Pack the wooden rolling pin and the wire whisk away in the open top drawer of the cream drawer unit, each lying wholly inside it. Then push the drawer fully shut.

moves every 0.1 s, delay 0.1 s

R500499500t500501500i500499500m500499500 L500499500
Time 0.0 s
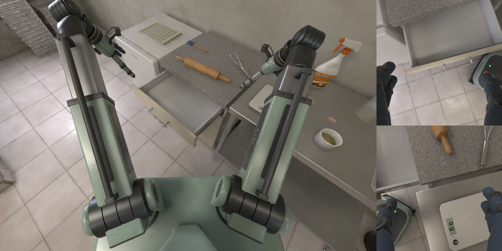C559 R574616378486590541583488555126t500425646i512574647m488574647e574571332 L429607392532590530548512413126t500575645i512426647m488426647e417562353

R499500502t500512500i500488500m500488500
R496501506501499500500
R491504514502498501500t500511499i500489499m500489499
R485506522504496502500t500507499i500490499m500490499
R479509533505494503500t500506500i500496500m500496500
R472512542507492504500t500506500i500495500m500495500
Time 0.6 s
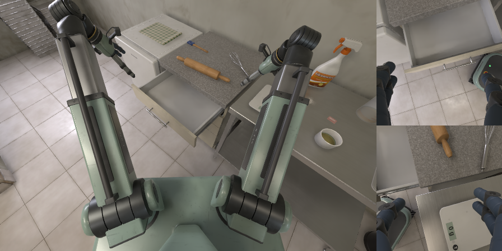C559 R572617381485589542582488556102t500439645i512559647m488559647e573573334 L429606392532590530548512413126t500575645i512426647m488426647e417562353

R468515549508491504500t500500501i500498500m500498500
R465516554508491505500t500503501i500491500m500491500
R464517556509491505500t500502500i500498500m500498500
R463517557509490506500i500498500m500498500
R462517557509490506500t500512500i500492501m500492501
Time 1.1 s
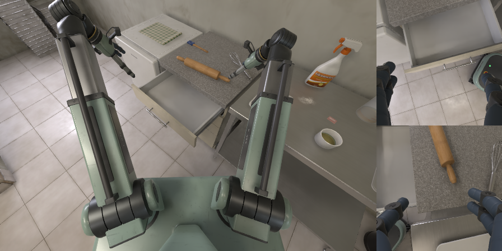C559 R560622400474584548576486564090t500444646i512551647m488551647e568579348 L429606392532590530548512413126t500575645i512426647m488426647e417562353

R463517557508490507500t500501499i500502500m500502500
R462517557508490507500i500503500m500503500
R463517557508490507500
R463517556508490507500
R464517555507490508500t500499500
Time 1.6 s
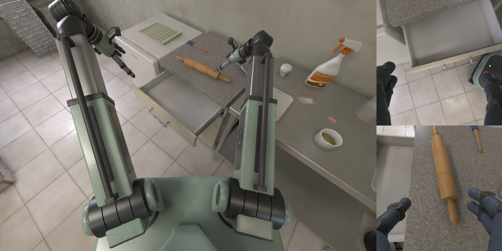C559 R544629423460575552567485572088t500447645i512552647m488552647e564588367 L429606392532590530548512413126t500575645i512426647m488426647e417562353

R467515550506491507500
R472513544506493506500
R478510534504494505500
R485506524503496504500
R491504515
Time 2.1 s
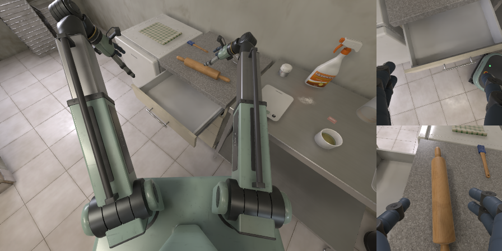C559 R532635443448567553560484579090t500446645i512553647m488553647e560597386 L429607392532590529548512413126t500575645i512426647m488426647e417562353

hold
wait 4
R500499500
R500498500
hold
R500498499
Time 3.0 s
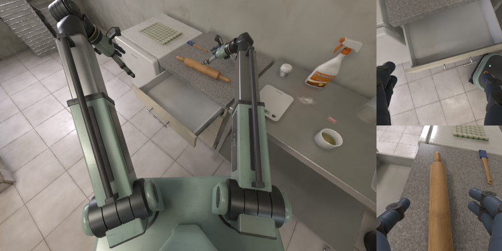C559 R529636447445565553558485580090t500446645i512553647m488553647e559599390 L429607392532590529548512413126t500575645i512426647m488426647e417562353

hold
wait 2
R499505502t500506500i500493500m500493500
R497512504i500490500m500490500
R493527508i500496500m500496500
R490539512i500495500m500495500
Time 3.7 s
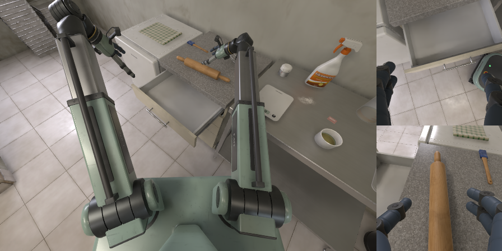C559 R529637447445565553558485580081t500450645i512548647m488548647e559600390 L429606392532590529548512413126t500575645i512426647m488426647e417562353

R487549515
R486553517t500502500
R488548516501500500500t500503500
R490540513t500504500
R493527509t500501500i500498500m500498500
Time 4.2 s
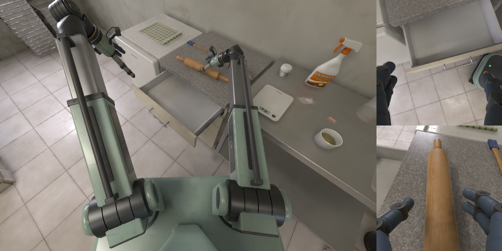C559 R524655453445565553558485580073t500453645i512543647m488543647e555615396 L429607392532590529548512413126t500575645i512426647m488426647e417562353

R495517506t500507500i500493499m500493499
R498508503t500503500i500498500m500498500
R499503501t500501500i500501500m500501500
hold
hold
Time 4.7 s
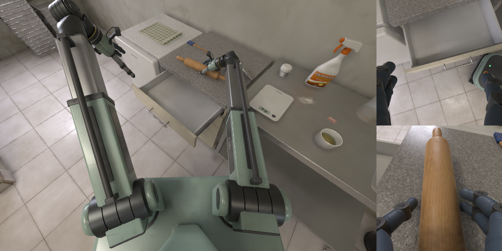C559 R522663456445565553558484580065t500458645i512540647m488540647e553622398 L429607392532590529548512413126t500575645i512426647m488426647e417562353

hold
Ri500501500m500501500
Rt500505500i500495500m500495500
hold
Rt500505500i500495500m500495500
Rt500505500i500495500m500495500
Rt500505500i500495500m500495500
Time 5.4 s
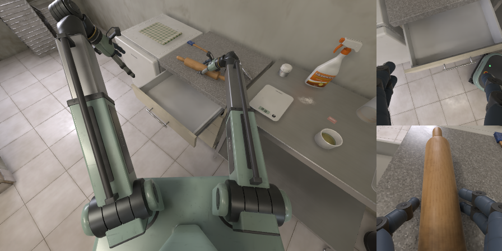C559 R522663456445565553558484580059t500462645i512537647m488537647e553622398 L429607392532590529548512413126t500575645i512426647m488426647e417562353

Rt500505500i500495500m500495500
Rt500505500i500499500m500495500
Rt500505499i500496499m500496499
Rt500515497i500488498m500489498
Rt500525492i500480495m500481495
Rt500527491i500479495m500479495
Rt500528490i500478494m500478494
Rt500528491
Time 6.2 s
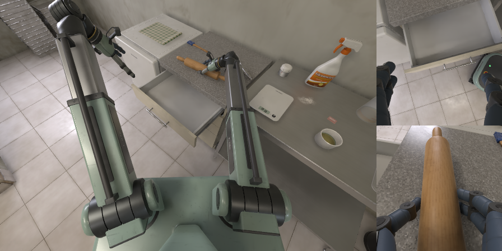C559 R522663456445565553558484580049t500467645i512533646m488533646e553622398 L429607392532590529548512413126t500575645i512426647m488426647e417562353

Rt500527491
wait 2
R500495500
R500490500
R500480499
R498471497
R493466491500501500500
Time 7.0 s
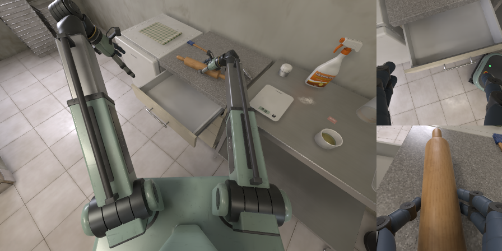C559 R522661455445565553558484580049t500467645i512533646m488533646e553620398 L429607392532590529548512413126t500575645i512426647m488426647e417562353

R486464484500502500500
R476469475500503500500
R468475466500504500500
R459485458500504500500
R454491452500505500500
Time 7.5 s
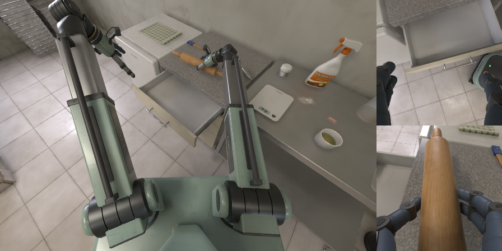C559 R514649448447565555561484578049t500467645i512533646m488533646e547610391 L429607392532590529548512413126t500575645i512426647m488426647e417562353

R450496449500505501500
R450499448500505501500
R454504452500505500500
R459512457500504500500
R468523466500504500500
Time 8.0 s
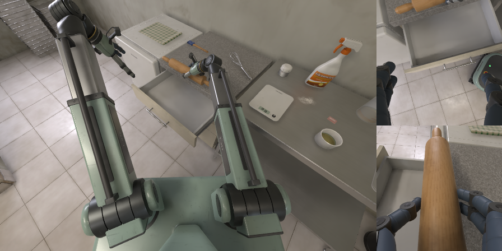C559 R495649429451565558566484573049t500467645i512533646m488533646e529610370 L429607392532590529548512413126t500575645i512426647m488426647e417562353

R476534475
R486545484
R493554491
R497561496
R499563498
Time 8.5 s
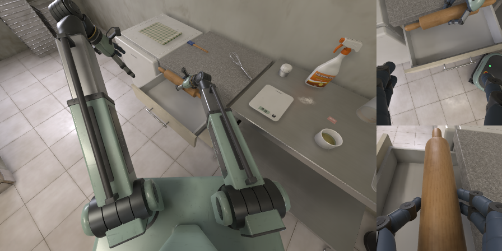C559 R487666421453565560569485571049t500467645i512533646m488533646e521621360 L429607392532590529548512413126t500575645i512426647m488426647e417562353

R500563499
R501560499
R501554499
R501546499
R501534498
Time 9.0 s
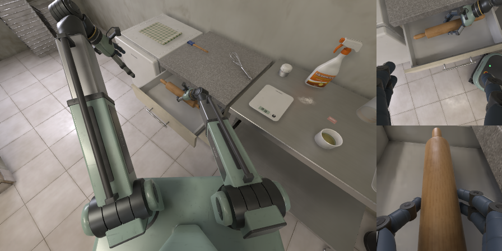C559 R487690421453565560568485571049t500467645i512533646m488533646e520642360 L429607392532590529548512413126t500575645i512426647m488426647e417562353

R501523499
R501513499
R501506499
hold
R500500499
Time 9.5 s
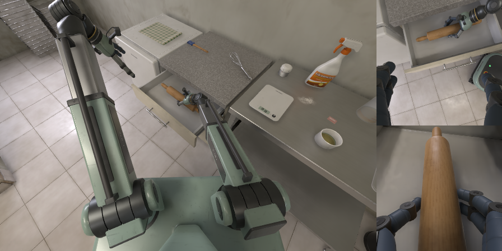C559 R487699420453565560568484571049t500467645i512533646m488533646e520651361 L429607392532590529548512413126t500575645i512426647m488426647e417562353

hold
hold
R501498500
R501498500
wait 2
R500499500t500517496i500486497m500486497
Rt500503500i500498500m500498500
Rt500498500i500502500m500502500
Rt500497500i500504500m500504500
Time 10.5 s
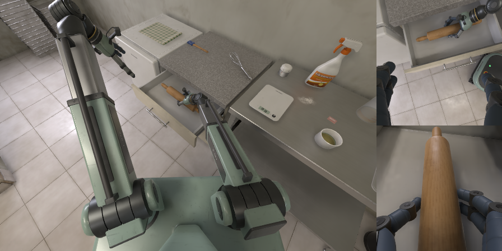C559 R487699421453565560568484571050t500467645i512533646m488533646e520651361 L429607392532590529548512413126t500575645i512426647m488426647e417562353

Rt500493500i500508500m500508500
Rt500490500i500509500m500509500
Rt500492500i500506500m500506500
Rt500496500m500503500
hold
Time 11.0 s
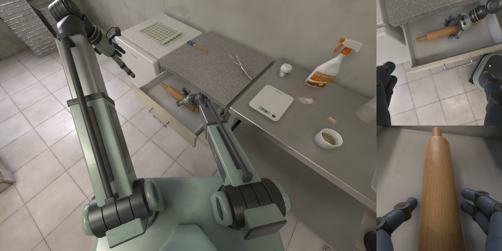C559 R487699421453565560568484571069t500457645i512542647m488542647e520651361 L429607392532590529548512413126t500575645i512426647m488426647e417562353

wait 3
R500495500
R500490500
R500478500
R500467500
R500453500
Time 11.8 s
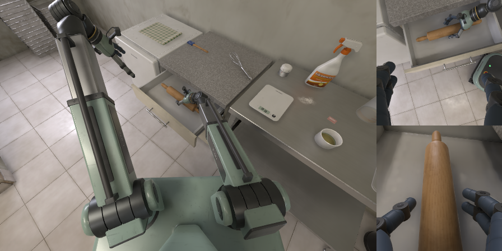C559 R487695421453565560568484571070t500456645i512543646m488543647e520649361 L429607392532590529548512413126t500575645i512426647m488426647e417562353

R500442500
R501434500
R502431500500501500500
R508434501
R515440502500502500500
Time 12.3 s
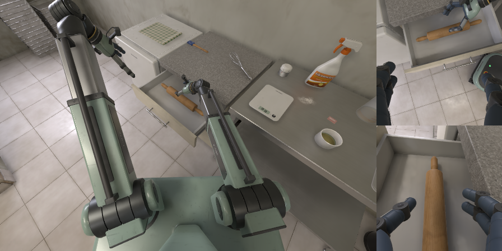C559 R487672421453565560569484571070t500456645i512543646m488543647e520631360 L429607392532590529548512413126t500575645i512426647m488426647e417562353

R527451505500503500500
R538461508501505500500
R550473511501506501500
R559481513501507501500
R566487514500508500500
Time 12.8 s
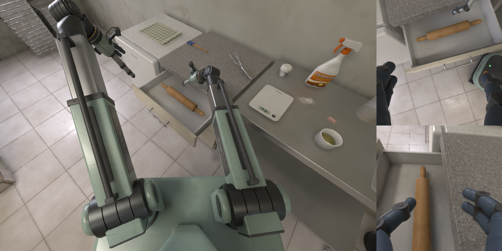C559 R500655423456565562573484567070t500456645i512543646m488543647e528615360 L429607392532590529548512413126t500575645i512426647m488426647e417562353

R569489515500509500500
R570491515500509500500
R570491515500509500500
R570491515500508500500
R569490515501509500500
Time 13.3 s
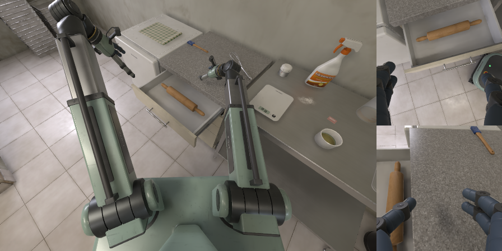C559 R528651429463565567580485558070t500456645i512543646m488543647e546612363 L429606392532590529548512413126t500575645i512426647m488426647e417562353

R569490515501509500500
R570491514501509500500
R570491515500509500500
R570491515500509500500
R569491515500508500500
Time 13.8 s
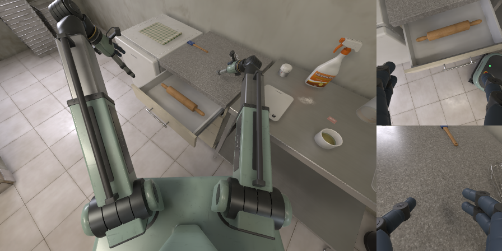C559 R558647436472564572587485547070t500456645i512543646m488543647e569609368 L429606392532590529548512413126t500575645i512426647m488426647e417562353

R569490514500508500500
R568490514501508500500
R566490514501508500500
R559492513501508500500
R550493511500507500500
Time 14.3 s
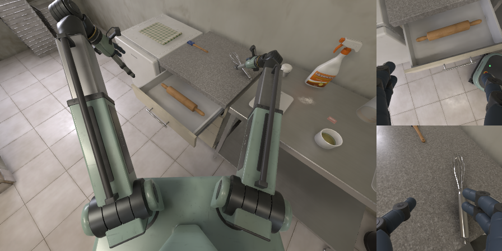C559 R583644441479563574591485539070t500456645i512543646m488543647e585606372 L429606392532590529548512413126t500575645i512426647m488426647e417562353

R537495508
R525496505500503499500
R514498502500502499500
hold
R502499500
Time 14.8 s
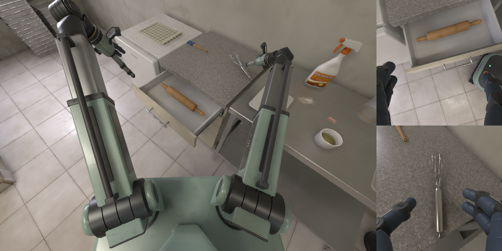C559 R595642444483564575593484534070t500456645i512543646m488543647e595605375 L429606392532590529548512413126t500575645i512426647m488426647e417562353

hold
hold
R499504502t500512500i500488500m500488500
R499511506
R497523511t500512500i500488500m500488500
R496534516t500502500i500498500m500498500
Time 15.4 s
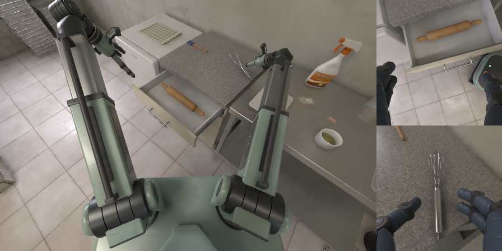C559 R596644445484564575593484533051t500465645i512534647m488533647e595606375 L429606392532590529548512413126t500575645i512426647m488426647e417562353

R495542520t500511498i500492499m500492499
R496545522500499500500t500505500i500495500m500495500
R497540520
R498533517t500508499i500493499m500493499
R498523512t500500501i500499500m500499500
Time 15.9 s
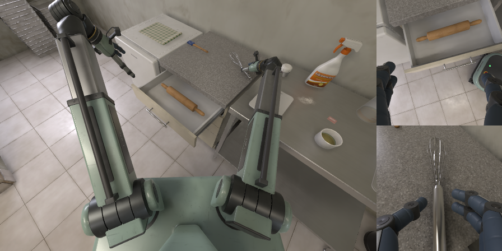C559 R594660452483564575593484534036t500473645i512526646m488526647e595619383 L429606392532590529548512413126t500575645i512426647m488426647e417562353

R499514508
R499507504t500496501
hold
Rm500501500
hold
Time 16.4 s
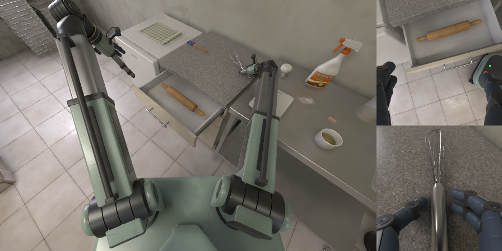C559 R594666455483564575593484534036t500473646i512525646m488526647e595624386 L429606392532590529548512413126t500575645i512426647m488426647e417562353

hold
Rt500506500i500496500m500495500
hold
Rt500506500i500496500m500495500
Rt500506500i500496500m500495500
Rt500506500i500496500m500495500
Rt500506500i500496500m500495500
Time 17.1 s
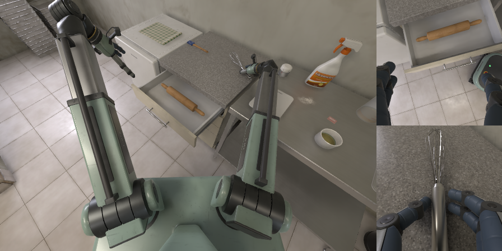C559 R594666455483564575593484534024t500480646i512521646m488520647e594624386 L429606392532590529548512413126t500575645i512426647m488426647e417562353

Rt500506500i500496500m500495500
Rt500501500i500496501m500499500
Ri500496500
Rt500503499i500499500m500497499
Rt500514495i500494497m500490497
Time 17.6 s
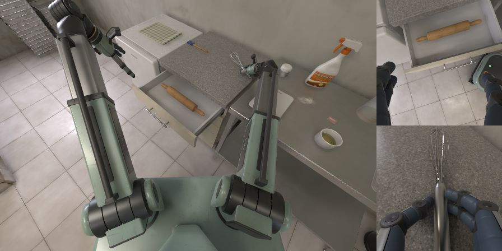C559 R594665455483564575593484534016t500483646i512516647m488518647e595624386 L429606392532590529548512413126t500575645i512426647m488426647e417562353

Rt500523489i500487494m500483493
Rt500528484i500481491m500478490
Rt500526486i500483493m500477490
Ri500482493
Rt500524487
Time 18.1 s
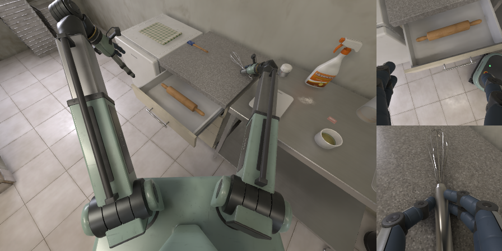C559 R594666455483564575593484534011t500488645i512515646m488517647e595624386 L429606392532590529548512413126t500575645i512426647m488426647e417562353

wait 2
R500495500
R500490499
R499481499
R496473498
R489468494500499500500
R480467489500498500500
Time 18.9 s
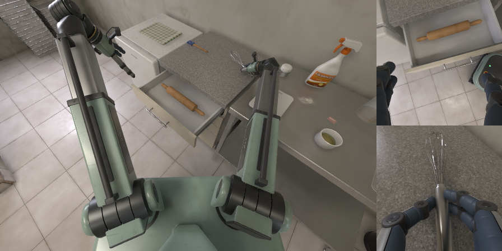C559 R594661455483564575593484534011t500488645i512514646m488517647e594621386 L429606392532590529548512413126t500575645i512426647m488426647e417562353

R468471483500496500500
R457478477500495500500
R447486472500494500500
R440493468500493500500
R435497465500492500500
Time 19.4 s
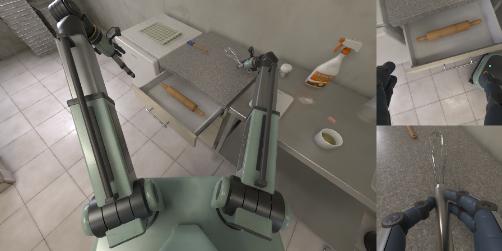C559 R581651448480564574591484538011t500488645i512514646m488517647e585612379 L429606392532590529548512413126t500575645i512426647m488426647e417562353

R434498464500492500500
R433499464500492501500
R434499465500492501500
R433499465500492501500m500476489
R434499465500492500500
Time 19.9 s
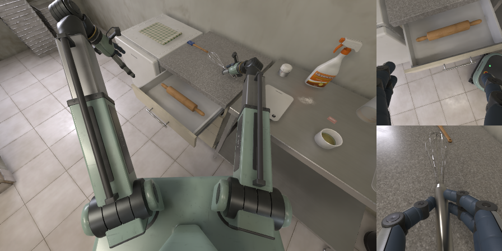C559 R555651435472564572587484548011t500488645i512514646m488517647e566612366 L429606392532590529548512413126t500575645i512426647m488426647e417562353

R434499464500492500500
R434499464500492500500
R434499464500492500500
R433499465500492500500
R433499465500492500500
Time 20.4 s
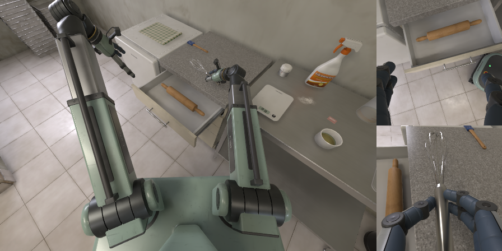C559 R528651421465564569581484556011t500488645i512514646m488517647e547612354 L429606392532590529548512413126t500575645i512426647m488426647e417562353

R434499465500492500500
R434499465500492501500
R435500465500492501500
R438503466500492501500
R443509469500493500500
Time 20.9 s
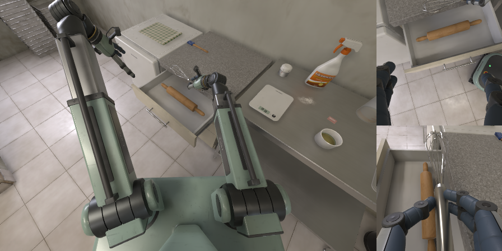C559 R501651407458563565575484565011t500488645i512514646m488517647e530612343 L429606392532590529548512413126t500575645i512426647m488426647e417562353

R453519475500494500500
R463530480499495500500
R476543487
R486554492
R494562496500499500500
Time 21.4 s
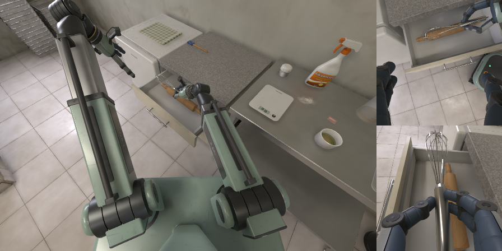C559 R483659397453564561569484570011t500488645i512514646m488517647e518618336 L429606392532590529548512413126t500575645i512426647m488426647e417562353

R498566498t500523488i500482491
R500566499
R501564499
R501557500500500500500
R501549500
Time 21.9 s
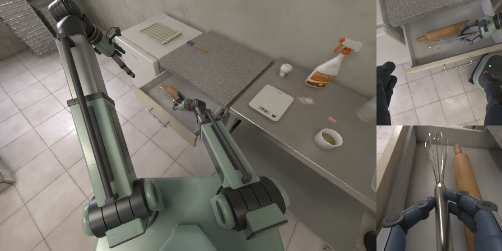C559 R481685396452564560569484571011t500488645i512514646m488517647e516639336 L429606392532590529548512413126t500575645i512426647m488426647e417562353

R501537500
R501527499
R501516499
R500508500
R500503500
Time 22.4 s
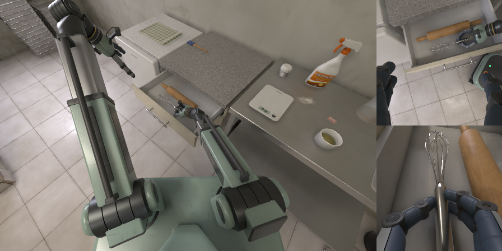C559 R481700396452563561569484571011t500488645i512514646m488517647e516651337 L429606392532590529548512413126t500575645i512426647m488426647e417562353

R500501500
hold
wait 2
Rt500512495i500491496m500487495
Rt500501500i500499500m500499500
Rt500498500i500502500m500502500
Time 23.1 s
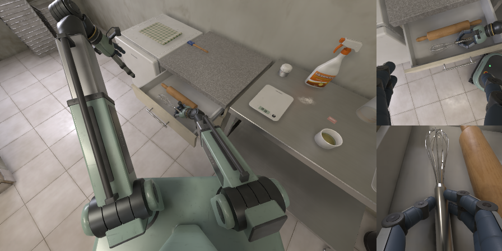C559 R481701397452563561569484571012t500487645i512514646m488517647e516652338 L429606392532590529548512413126t500575645i512426647m488426647e417562353

Rt500496500i500504500m500504500
Rt500489499i500511500m500509499
Rt500488500i500512501m500509499
Rt500492500i500509501m500504500
Ri500502500m500499500
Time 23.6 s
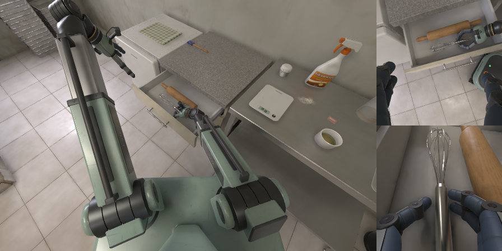C559 R481701397452564561569484571030t500477645i512523646m488525647e516652338 L429607392532590529548512413126t500575645i512426647m488426647e417562353

Ri500498500m500498500
Ri500498500
hold
hold
R500495500
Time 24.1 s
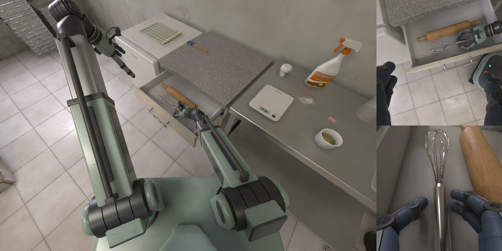C559 R481701397452564560569484571034t500474645i512525646m488525647e516652338 L429606392532590529548512413126t500575645i512426647m488426647e417562353

R500489500
R500477500
R500466500
R501452500
R500443499
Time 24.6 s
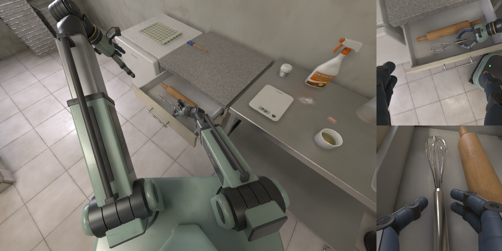C559 R481695397452564561569484571034t500474645i512525646m488525647e516647337 L429606392532590529548512413126t500575645i512426647m488426647e417562353

R497439497500501500500
R491440495500502501500
R481449490499505502500
R471459484498507502500
R459473477498510503500
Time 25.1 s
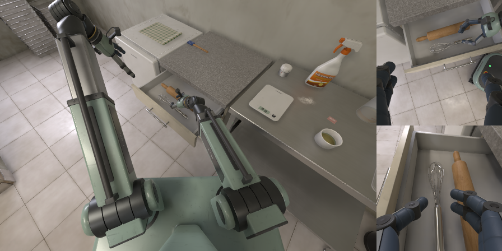C559 R479673395453564561570485570034t500474645i512525646m488525647e515629334 L429606392532590529548512413126t500575645i512426647m488426647e417562353

R450484472498512504500
R442492468497514505500
R438496466497515505500
R437498465497516505500
R437499465497516505500
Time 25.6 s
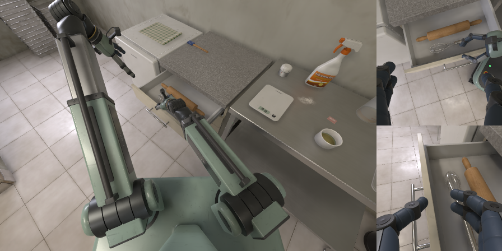C559 R459666385460564566581491558034t500474645i512525646m488525647e496624324 L429606392532590529548512413126t500575645i512426647m488426647e417562353

R441503467498515505500
R446509470498514505500
R456520476498512505500
R466531482499509504500
R478545489499506503500
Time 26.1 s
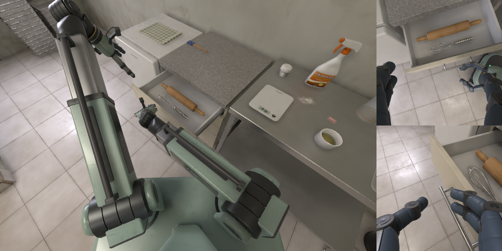C559 R436669372470564571591497541034t500474645i512525646m488525647e473626313 L429606392532590529548512413126t500575645i512426647m488426647e417562353

R488556494
R496563498
R500565500
R502559501
R502550501
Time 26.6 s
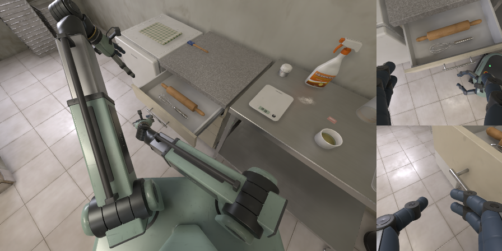C559 R431693370472564572593500536034t500474645i512525646m488525647e466647312 L429606392532590530548512413126t500575645i512426647m488426647e417562353

R502535500
R502521500
hold
hold
hold
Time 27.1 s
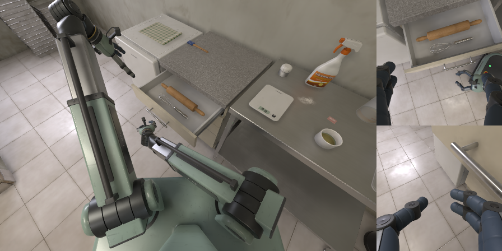C559 R431705370472564572593500536034t500474645i512525646m488525647e466655312 L429606392532590530548512413126t500575645i512426647m488426647e417562353

hold
R502499502t500505500i500495500m500495500
R503500504
R507501507t500505500m500495500
R511502511t500505500i500495500m500495500
R516503517t500505500i500495500m500495500
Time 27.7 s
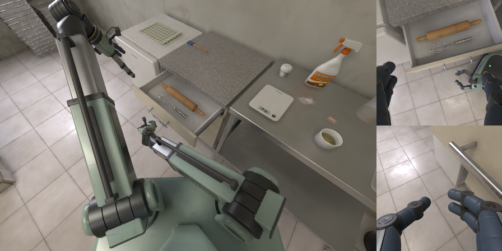C559 R432705371472564571593500536025t500479645i512520646m488521647e467655313 L429606392532590529548512413126t500575645i512426647m488426647e417562353

R522503523500501500500t500505500m500495500
R527502528t500505500i500495500m500495500
R533502533t500505500i500496500m500495500
R537502539t500505500i500497501m500495500
R541502543t500505500i500496501m500495500 L501500501
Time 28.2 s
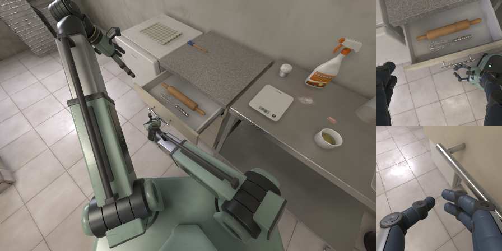C559 R440706379474564572594499535009t500486645i512511646m488514647e473656320 L429606392532590530548512413126t500575645i512426647m488426647e417562353

R542502545t500505500i500496501m500495500
R543501546t500505500i500496500m500494500
R544501546t500504500m500494500
R544500546t500506497i500496498m500495497
R544500546t500515492i500490495m500488494
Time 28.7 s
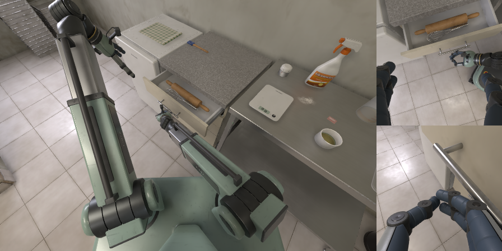C559 R456706396474564572594499535000t500493646i512503646m488506647e485657333 L429607392532590530548512413126t500575645i512426647m488426647e417562353

R544500546t500517491i500488494m500487494
R543500546t500510496i500494497m500494498
R543501546t500502500i500499500m500500501
R541501544t500500499i500501501m500502501
R539501541t500500499i500502500
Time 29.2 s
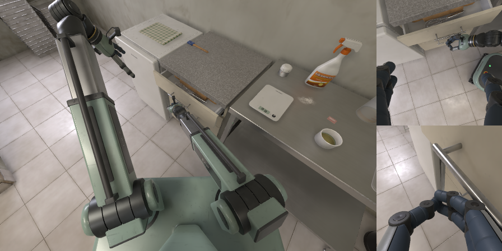C559 R473706413474564572594500535000t500495645i512501646m488503646e498657348 L429607392532590530548512413126t500575645i512426647m488426647e417562353

R534500536t500501499
R530500531t500502499i500501499m500499499
R524500525i500501500
R519500520
R514500514m500499500
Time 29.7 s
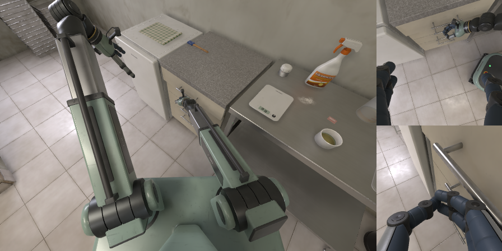C559 R486706426474564572594499535000t500494645i512502646m488503646e508658360 L429607392532590530548512413126t500575645i512426647m488426647e417562353

R510500510
R506499506
R504499504
R504499504
hold
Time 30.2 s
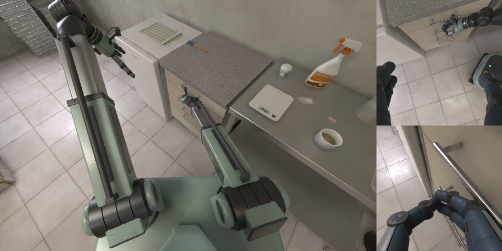C559 R489707430473564572594500535000t500494644i512501646m488503646e512658363 L429607392532590530548512413126t500575645i512426647m488426647e417562353

hold
hold
R499498499t500501500i500504501m500501500
R494496494t500485503i500519504m500516503
R485493485t500467503i500539504m500535503
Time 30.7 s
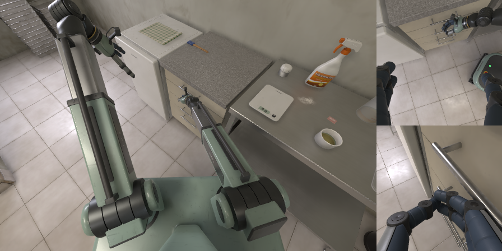C559 R490707430474564572594499534000t500494645i512501646m488503646e512658363 L429607392532590530548512413126t500575645i512426647m488426647e417562353

R476488476t500457501i500543502m500540502
R469480468i500539498
R466471464t500479497i500523496m500522497
R466461464
R467455466i500504499 L501499500
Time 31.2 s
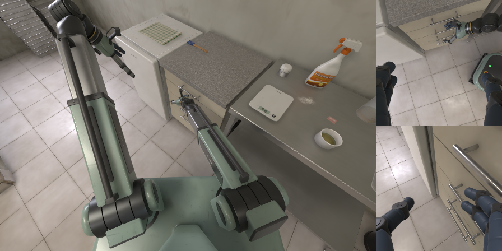C559 R481701421473564572594500535081t500450647i512550648m488545649e505653355 L429607392532590529548512413126t500575645i512426647m488426647e417562353

R471454470t500499500i500501500
R475458474
R481467480i500499500
R487477486
R493486492
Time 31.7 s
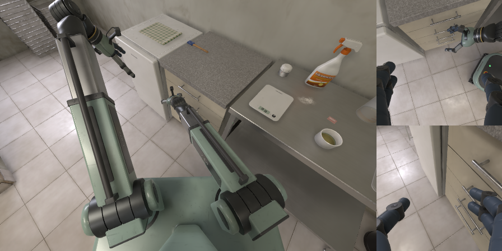C559 R469685409473564572594500535091t500446646i512554647m488553647e496639344 L429607392532590529548512413126t500575645i512426647m488426647e417562353

L500499500
hold
hold
R500499500
hold
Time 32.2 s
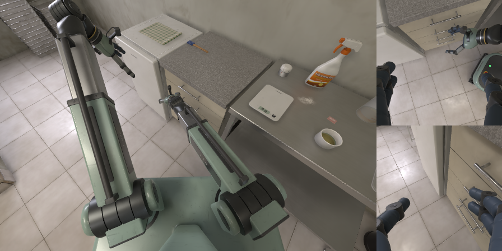C559 R467682407473564572594500535090t500446646i512553647m488553647e495636342 L429607392532590529548512413126t500575645i512426647m488426647e417562353

hold
hold
hold
hold
hold
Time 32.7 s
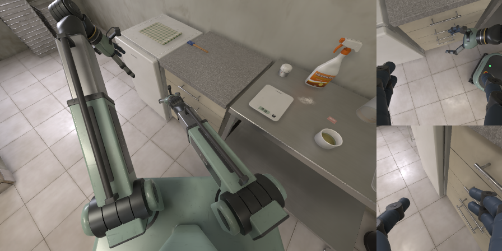C559 R467681407473564572594500535090t500446646i512553647m488553647e495636342 L429607392532590529548512413126t500575645i512426647m488426647e417562353

hold
hold
hold
hold
hold
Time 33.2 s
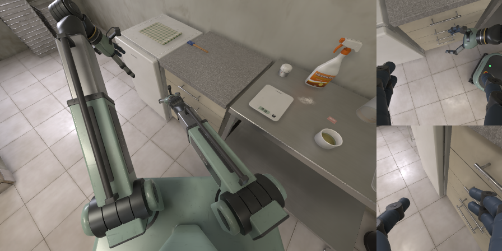C559 R467681407473564572594500535090t500446646i512553647m488553647e495636342 L429607392532590529548512413126t500575645i512426647m488426647e417562353

hold
hold
hold
hold
hold
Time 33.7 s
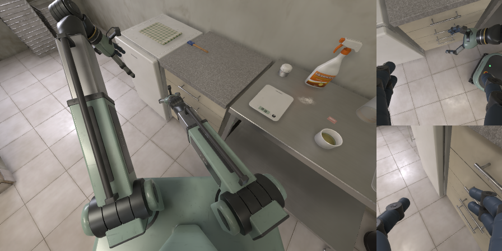C559 R467681407473564572594500535090t500446646i512553647m488553647e495636342 L429607392532590529548512413126t500575645i512426647m488426647e417562353

done
